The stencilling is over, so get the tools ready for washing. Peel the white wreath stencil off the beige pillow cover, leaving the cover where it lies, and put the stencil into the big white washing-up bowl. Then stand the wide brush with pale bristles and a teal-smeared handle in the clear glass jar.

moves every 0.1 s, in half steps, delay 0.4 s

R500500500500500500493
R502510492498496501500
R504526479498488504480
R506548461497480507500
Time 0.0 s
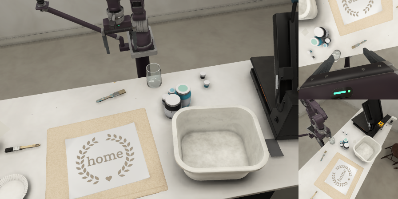C548 R458687497500600500401500484110e474623557

R510564447495472508473
R511576437494466509500
R512582432492464510485
R513584429492462510500
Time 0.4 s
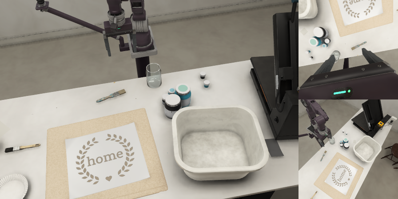C548 R458692493498600499403498477090e474624555

R514584431490462511482
R512586432490462511500
R513590433490462511494
R511594437492462510500
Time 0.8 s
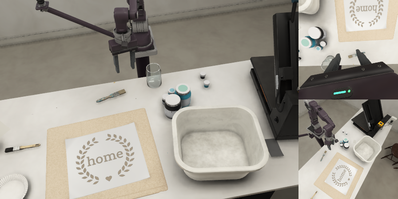C548 R460706482493600495410492458060e475626547

R511598442489460509500
R508602455489462509500
R506608471491464508500
R504608483493470507500
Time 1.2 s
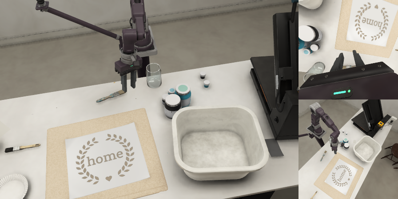C548 R463723468488599488424483437036e477632535

R502602492494476506500
R501584497496486505500
R500560500497494502500
R500536500
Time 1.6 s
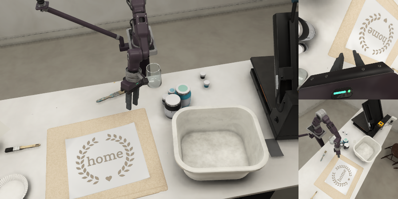C548 R464747460487597479446475420036e480641521

R498518501
hold
R500502500
hold
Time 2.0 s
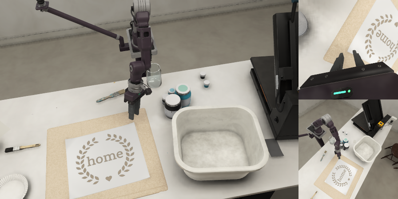C548 R464760460486596477451473417036e483647516

hold
R500502500
R500518496
R496532490
R494534487
R491524485
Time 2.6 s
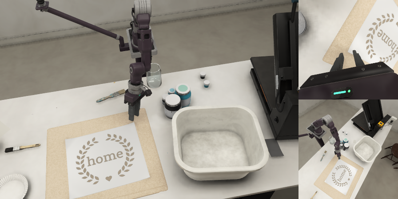C548 R464761460486596476451472417036e484648515

R487512480
R485502476
R484498474
R484498474
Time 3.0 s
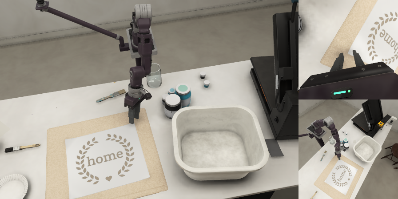C548 R463766458486596476451473417036e484652511

R490498483
hold
hold
R500500500500500500464
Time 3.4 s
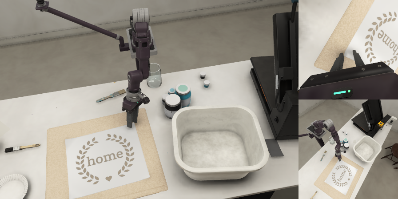C548 R460767453486596476451473417036e480655508

hold
hold
R500500500
hold
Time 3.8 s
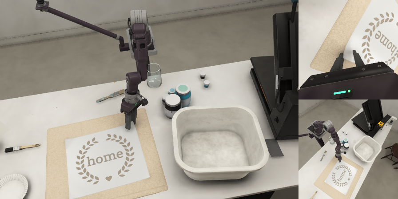C548 R460767452486596476451473417036e479656508

hold
hold
hold
hold
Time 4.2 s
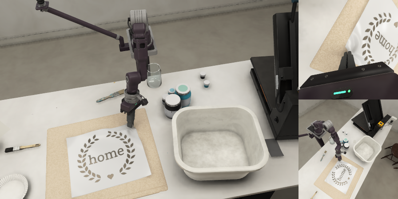C548 R459767452486596476451472417002e479655508

R499484498
R497462495
R493440488498500501500
R491430485497498502500
R488416477495496503500
R485406472493494504500
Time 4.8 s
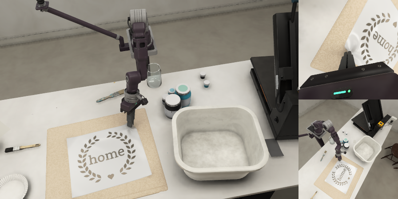C548 R459765451486596476451472417002e479655508

R482396467493494504500
R482392467490494504500
R489386467489494505500
R498384466485492507500
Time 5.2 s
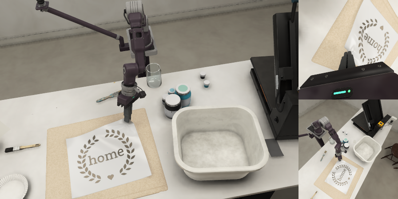C548 R457750448485595474453470417002e475649514

R511386465482492509500
R520386464477492509500
R529386468475492509500
R535386469473492510500
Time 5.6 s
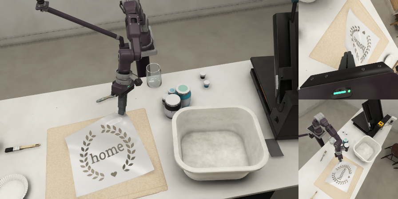C548 R455728442484593467458463417002e472642521

R542390469470492509500
R547390469469492510500
R552390470469492510500
R555390471469492510500
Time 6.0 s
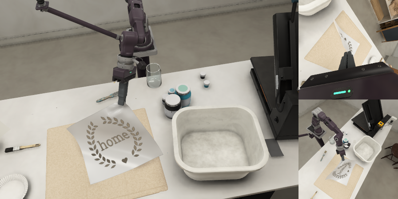C548 R460702434480585450466447423002e476635530

R556392473467492511500
R559394473467492511500
R563394473465492512500
R567396475466492509500
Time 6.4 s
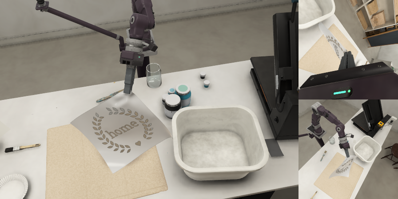C548 R468683429478573435473432432002e480632535

R572400477466490509500
R577404476466490509500
R584408476464488510500
R590414478465488508500
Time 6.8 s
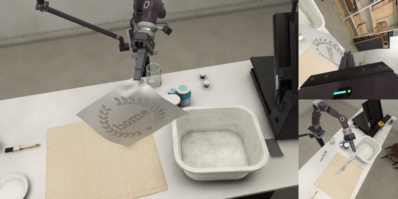C548 R482659424477552418483415450002e487630540

R598422480465486508500
R603432481466486507500
R612446483469484507500
R618460486471482506500
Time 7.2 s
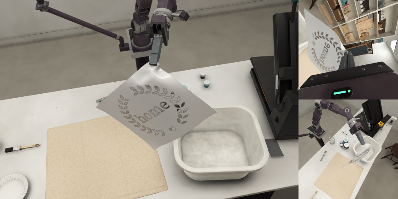C548 R496642420480534408490406468002e491630541

R623478490474480504500
R622494493478480502500
R622508496481480500500
R616512497484480501500
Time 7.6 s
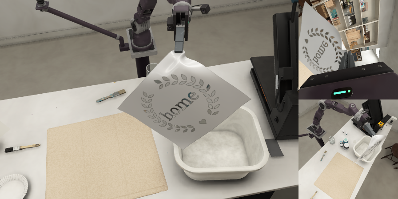C548 R519629416489510401498401490002e502634540

R604514497484482501500
R594514496487484501500
R581512497488486500500
R567510499491488501500
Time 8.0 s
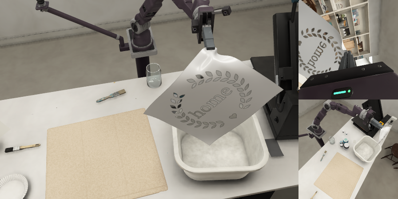C548 R543629416501497400499400503002e510640537

R551506499493492500500
R538504498494494501500
R521502499
hold
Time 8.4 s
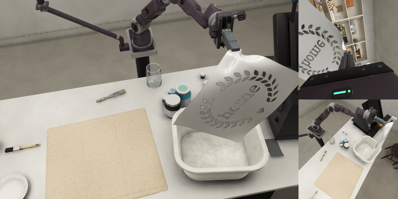C548 R559631416510489401498401511002e516646533

hold
hold
hold
hold
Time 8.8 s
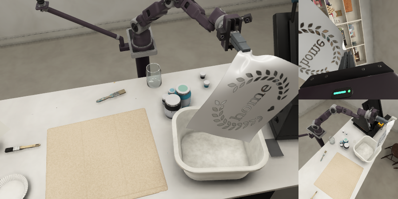C548 R565632415513486402498401514002e518648532

hold
hold
hold
hold
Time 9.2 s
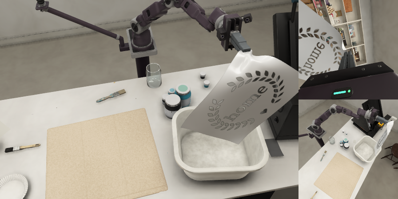C548 R564632415513486402498401514002e518648532

hold
hold
hold
hold
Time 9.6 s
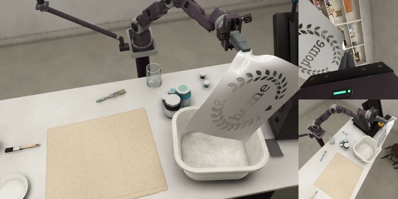C548 R564632415513486402499401514002e518648532

hold
hold
hold
hold
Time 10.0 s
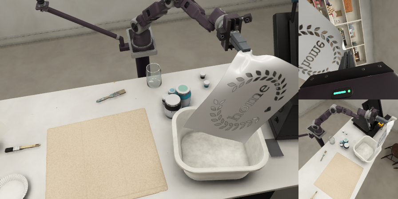C548 R564632415513486402499401514002e518648532

hold
hold
hold
hold
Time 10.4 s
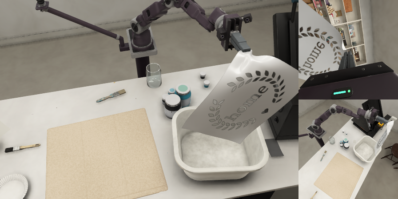C548 R564632415513486402499401514002e518648532

hold
hold
hold
hold
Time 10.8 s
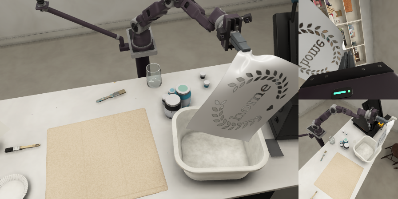C548 R564632415513486402499401514002e518648532

hold
hold
R501518497505502492500
R500538496510502487500
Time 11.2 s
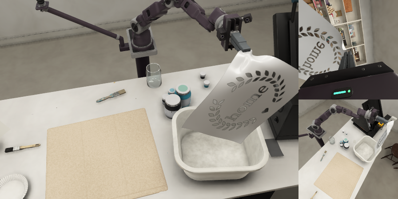C548 R564632415513486402499401514002e518648532

R499562494518504480500
R498574492522506475500
R499578494526508470500
R496578498528510469500
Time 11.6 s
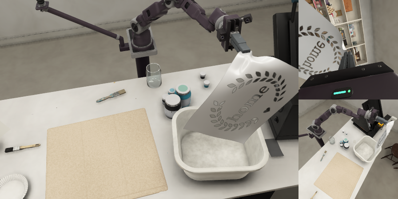C548 R564635415512489401494401511002e518649531

R495570503525510468500
R494564506525510468500
R494558509525510468500
R493554511525512468500
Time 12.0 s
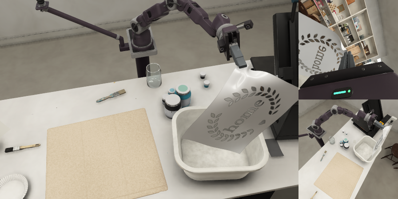C548 R564650414507503400475403495002e521651531

R492548514525512468500
R493544516525512468500
R490542518525512468500
R487542520523514469500
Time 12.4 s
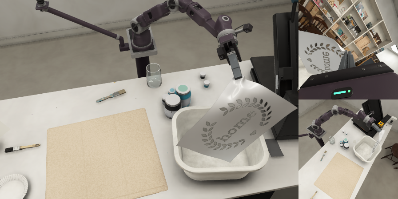C548 R563662415502519402454413482002e522652530

R480540521524514471500
R477540524527516472500
R472536527528518473500
R466536528529518475500
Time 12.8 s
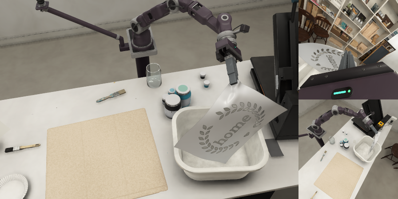C548 R561670419500534406434429474002e521651530

R460536530530520477500
R456534532531520478500
R450532533531522481500
R444532535532520483500
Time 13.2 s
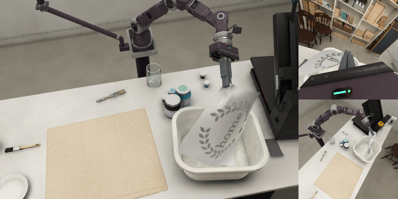C548 R556678424498551414419448471002e518649530

R431534537534522486500
R418540539534522491500
R404544535529518501500
R396552529523510511500
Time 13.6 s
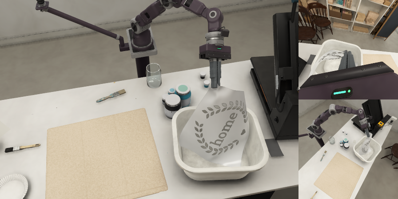C548 R548684429496566425410464474002e514646530

R401570519518502522500
R423588508516494526500e477500486
R454606498516488526500
R481614488514484522500
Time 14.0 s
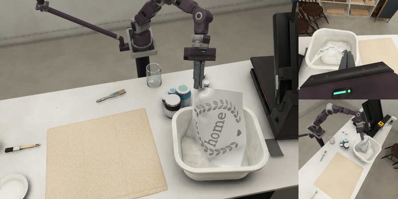C548 R531691436490580440406473479002e506642530

R507616481512482519500
R523614476508482514500
R534604475508484509500
R538592474506486506500
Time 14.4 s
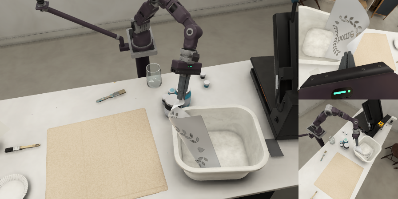C548 R518710438480583449413461471002e501642528

R535572481503490505500
R526552484502492503500
R514526492
hold
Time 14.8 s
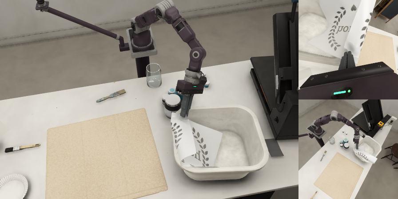C548 R523733432477585452421455458002e509656517

hold
hold
hold
hold
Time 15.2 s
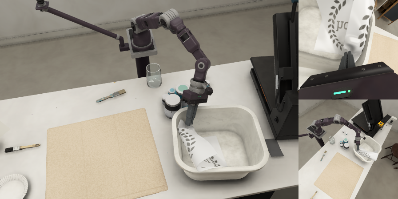C548 R527741430477585452424454455002e512662514

R507480500497504495500
R517458501495508489500
R525432503494512483500
R531418504492516479500
R535406504490518476500
R534406505491520475500
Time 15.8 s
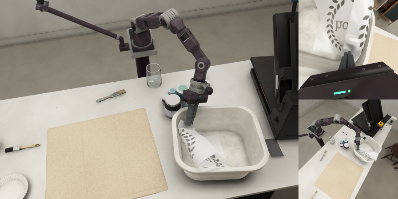C548 R528738431479585451422455457002e512660515

R518424506495522473500
R497454507498522473500
R469500507502522473500
R450542510508522474500
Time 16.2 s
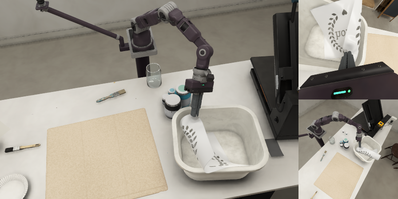C548 R533724431485585449413464466002e511655518

R450572507510524475500
R467584504511526477500
R498588497510528478500
R524582493510528478500
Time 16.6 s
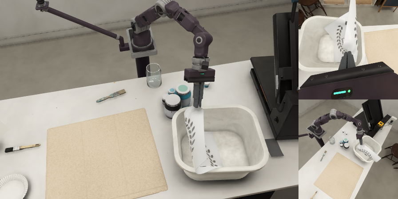C548 R532715433494586449403483483002e505649521

R543574490508526479500
R548562490506524482500
R540548492503518486500
R529534494503512489500
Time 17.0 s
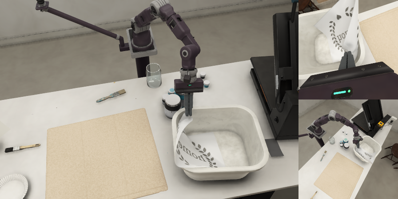C548 R527729433499589455400498498002e503651518

R516516495500506493500
R506506499
hold
hold
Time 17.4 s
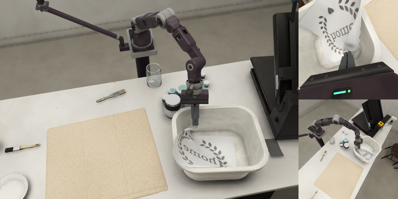C548 R535743431503591459402509515002e509661513

hold
R486500499e485494495
R473500498
R466500498500498500500
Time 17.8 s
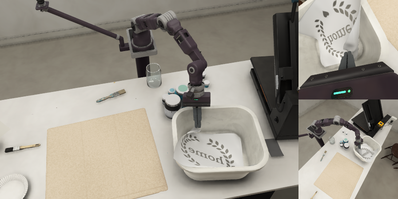C548 R537745431505591459402513517002e509663512

R467500497501498502529
R477498498
hold
R498500501
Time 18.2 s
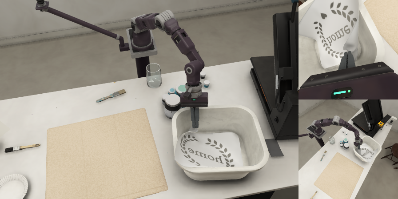C548 R533745430505591459402513517002e506661511

hold
hold
hold
hold
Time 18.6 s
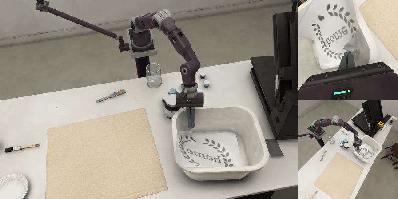C548 R530745430504591460402512516002e504660511

R500498500500500500503
R500482507
R499462514500500500503
R496444524
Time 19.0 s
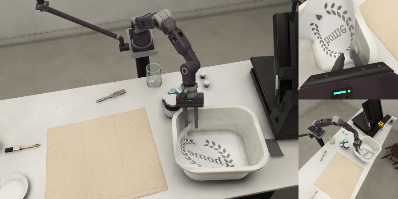C548 R530745430504591460402512516031e504660511

R492432533500500500505
R488426545
R482430555500500500503
R479438558
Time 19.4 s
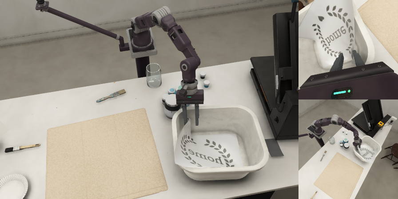C548 R530740432504591460402512516037e504658513

R480450552
R484462543
R488474531
R493486516
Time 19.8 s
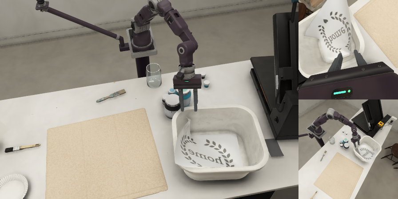C548 R527724443505591459402512516045e499643525

R497494507
hold
hold
hold
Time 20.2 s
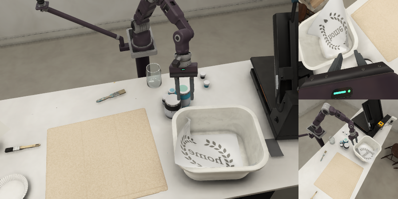C548 R524718449505591459402512516045e497638531

R480502510503504498500
R458502519507510496500
R432500530511514495500
R415500538515516493500
R402502544516518492500
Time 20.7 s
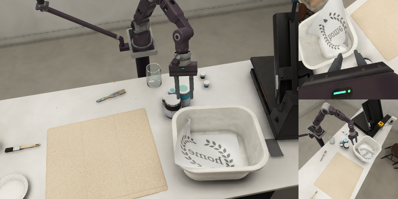C548 R524718449505591459402512516045e497638531

R396502548518520491500
R396502548518522491500
R394504549518522491500
R394506549518520491500
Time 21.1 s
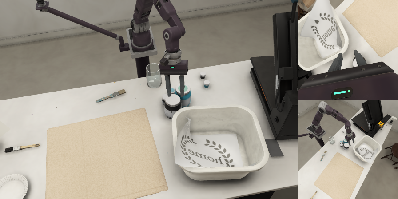C548 R510718456505594466405515527045e487633535

R392510550521520492500
R393512547519522493500
R394516549519522493500
R396518548518520491500
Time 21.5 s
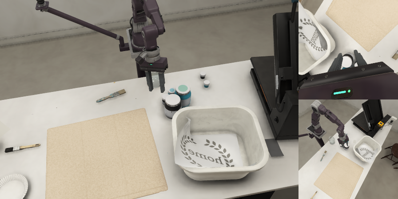C548 R492719464507596474410517540045e480630538

R396522548518520491500
R397524547518520491500
R397528547519520493500e444516485
R399530546519520493500
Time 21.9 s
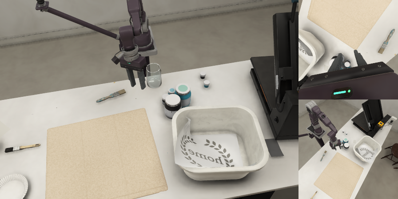C548 R471721474510598485418517554045e471629540

R399534546518520491500
R402538546518520491500
R403542545518520491500
R407550543519522493500
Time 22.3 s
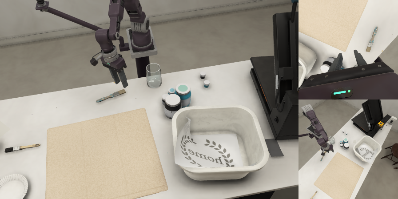C548 R448726484516599496428515568045e458633537

R416562540519522493500
R439578531518522491500
R460592520518522491500
R480598510515520493500
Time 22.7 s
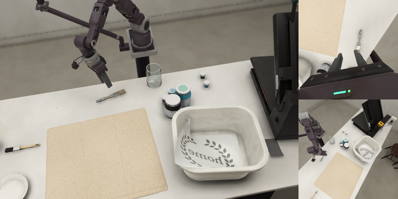C548 R431733492523597504438511578045e448638533

R493594504511514495500
R501574502506508499500
R500550500503504501500
R500526500
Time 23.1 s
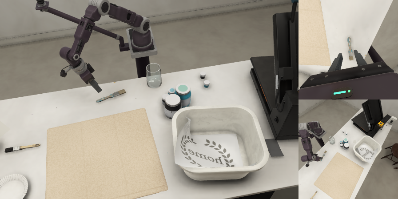C548 R417750499532594514453503588045e433654524

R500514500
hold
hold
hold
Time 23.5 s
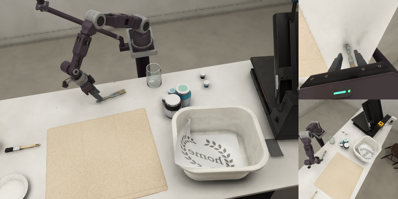C548 R417763499534593516458500591045e430661520

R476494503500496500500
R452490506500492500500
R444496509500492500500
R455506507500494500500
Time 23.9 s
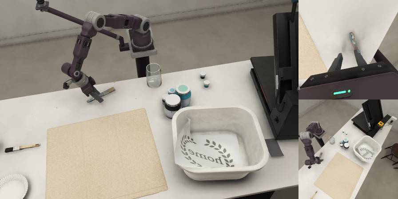C548 R417765499534593516458500591045e430662520

R473508505
R487506501500498500500
R496502500
hold
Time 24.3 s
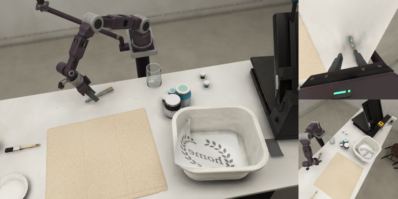C548 R409764500533593517454500589045e425666521

hold
hold
R489494502500494500500
R478490502500490500500
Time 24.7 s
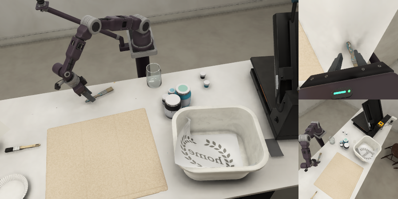C548 R406765501533593518453500588045e424667521

R473496502500490500500
R479506501500492500500
R487508501500494500500
hold
hold
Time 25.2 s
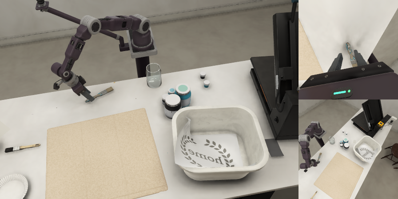C548 R403764501532593519449500586045e423669521

hold
R497508499500498500500
R497518499500498500497
R498522501500498500500
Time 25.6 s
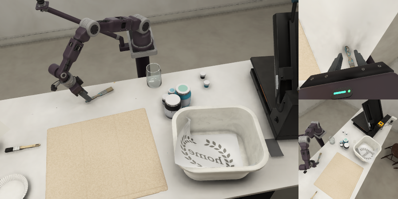C548 R401765501532593520446500584045e422670521

R500520500
R500512500500498500500
hold
hold
R500500500501500502460
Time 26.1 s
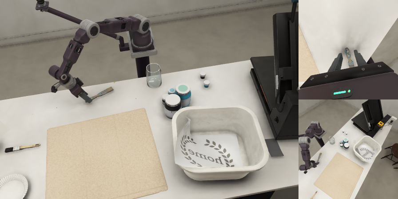C548 R401768501532593521445500584045e421673520

R500500500501500502460
R500500500500500500479
hold
hold
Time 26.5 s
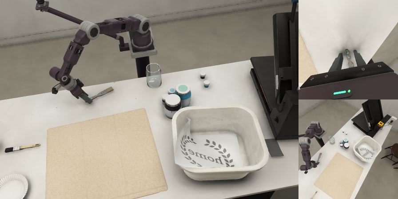C548 R401769501532593521445500583042e421673520

hold
hold
hold
R503482505500504507500
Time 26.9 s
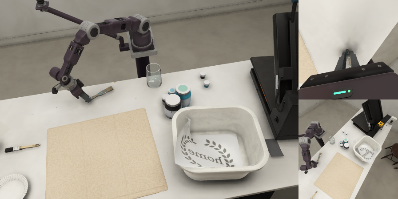C548 R401769501531593521445500583018e421673520

R507462512499510514500
R516438518499516524500
R522424524499520529500
R528414527501522532500
R532408529501522532500
R539408530502522534500
R544410529502524534500e604418551
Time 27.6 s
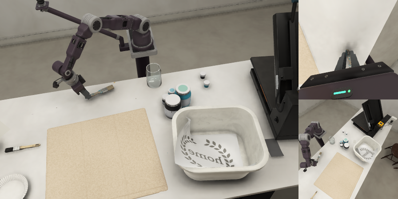C548 R403760504521596517452495587018e431657523

R551414530502524534500
R558414530501524532500
R563418529501524532500
R567420529502524534500
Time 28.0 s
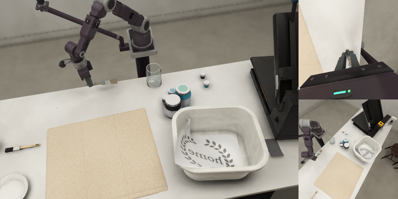C548 R410743509501599515468486594018e452638531

R573422528500524535500
R578426527500524535500
R582432527502524534500
R584438526502524534500
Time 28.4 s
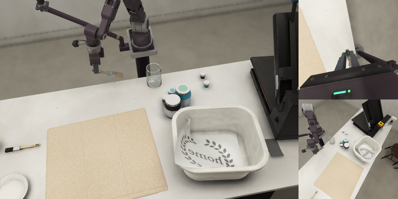C548 R421726515481597516488481598018e471627547

R588446525502524534500
R593454525500524535500
R594464522500526535500
R597470520500526535500
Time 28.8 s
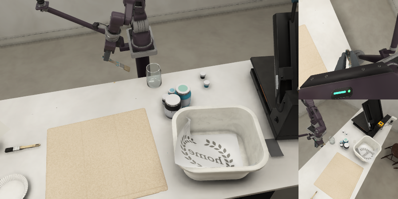C548 R435713520463591520506481598018e477623560

R599480519502526534500
R603488519502526534500
R597496516501524532500
R590498513501520528500
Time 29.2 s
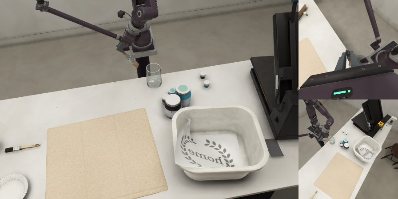C548 R455703525444578527528487595018e483623562

R569500509501516521500
R549500507502512515500
R525500503501508509500
R514500501e520508497
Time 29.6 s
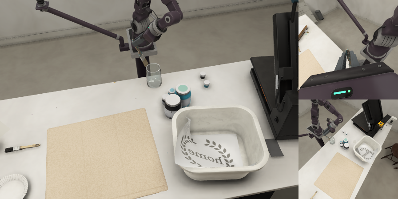C548 R474701529433564537545496589018e497628552

Re513504502
hold
hold
R502522499
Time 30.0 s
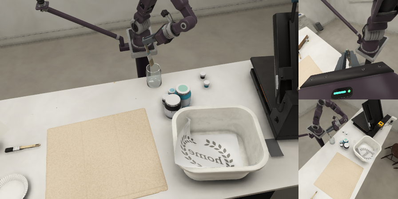C548 R482700530430558542551500586018e503631549

R503548498e534518491
R507574496e557532486
R510588494e568542484
R510594494e571548482
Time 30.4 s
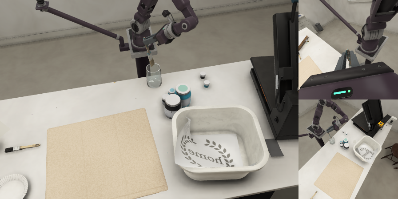C548 R483700530430558542551500586018e504631550

R509588495e569552486
R509572495
R507556496
R505544497
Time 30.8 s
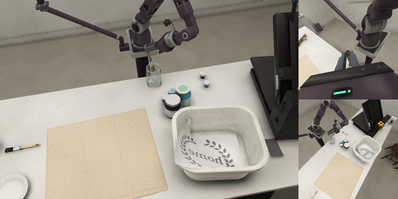C548 R484713529429556543552500586018e514637546

R503536498
R503522498
R502508499
hold
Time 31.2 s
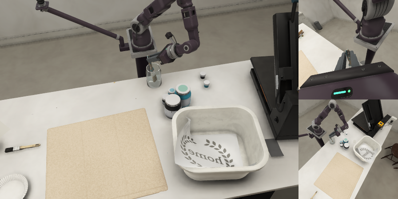C548 R486730528429557542551500586018e526647542

hold
R500500500500500500525
hold
hold
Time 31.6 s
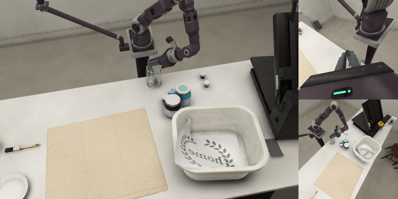C548 R486734528430557542551500586018e527649541

hold
hold
hold
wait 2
R507490496
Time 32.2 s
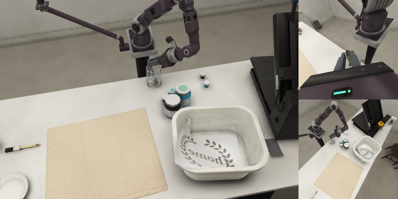C548 R486734528430558542551500586032e527649541

R520472487
R532448480
R539424476
R536410478501500502500
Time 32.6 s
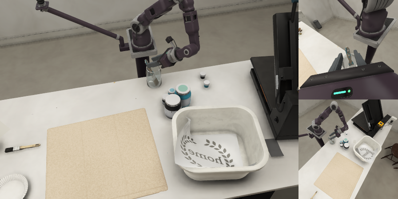C548 R487733528430558542551500586043e527649542

R530404484
R520414490
R512434493
R505458497
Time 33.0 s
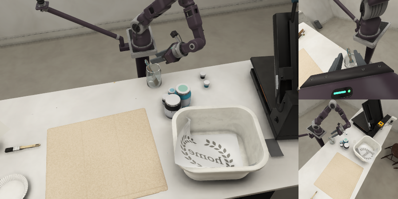C548 R493722524430558542551500586043e525646543

R502480499
hold
hold
hold
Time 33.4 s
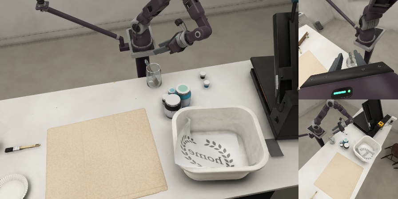C548 R497706522430558541551500586043e521642546

hold
hold
hold
hold
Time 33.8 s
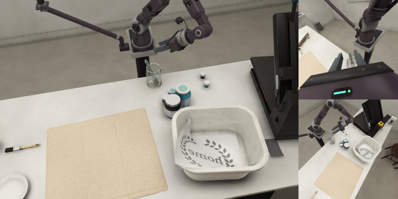C548 R497705522430557542551500586043e521641546

hold
hold
hold
hold
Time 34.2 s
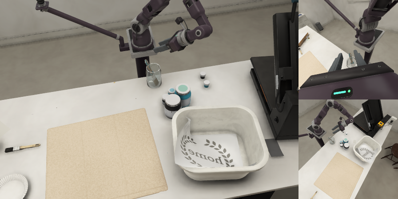C548 R497705522430557542551500586043e521642546

hold
hold
hold
hold
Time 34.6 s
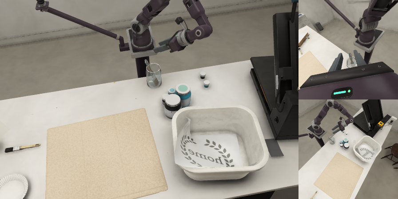C548 R497705522430557542551500586043e521642546

done
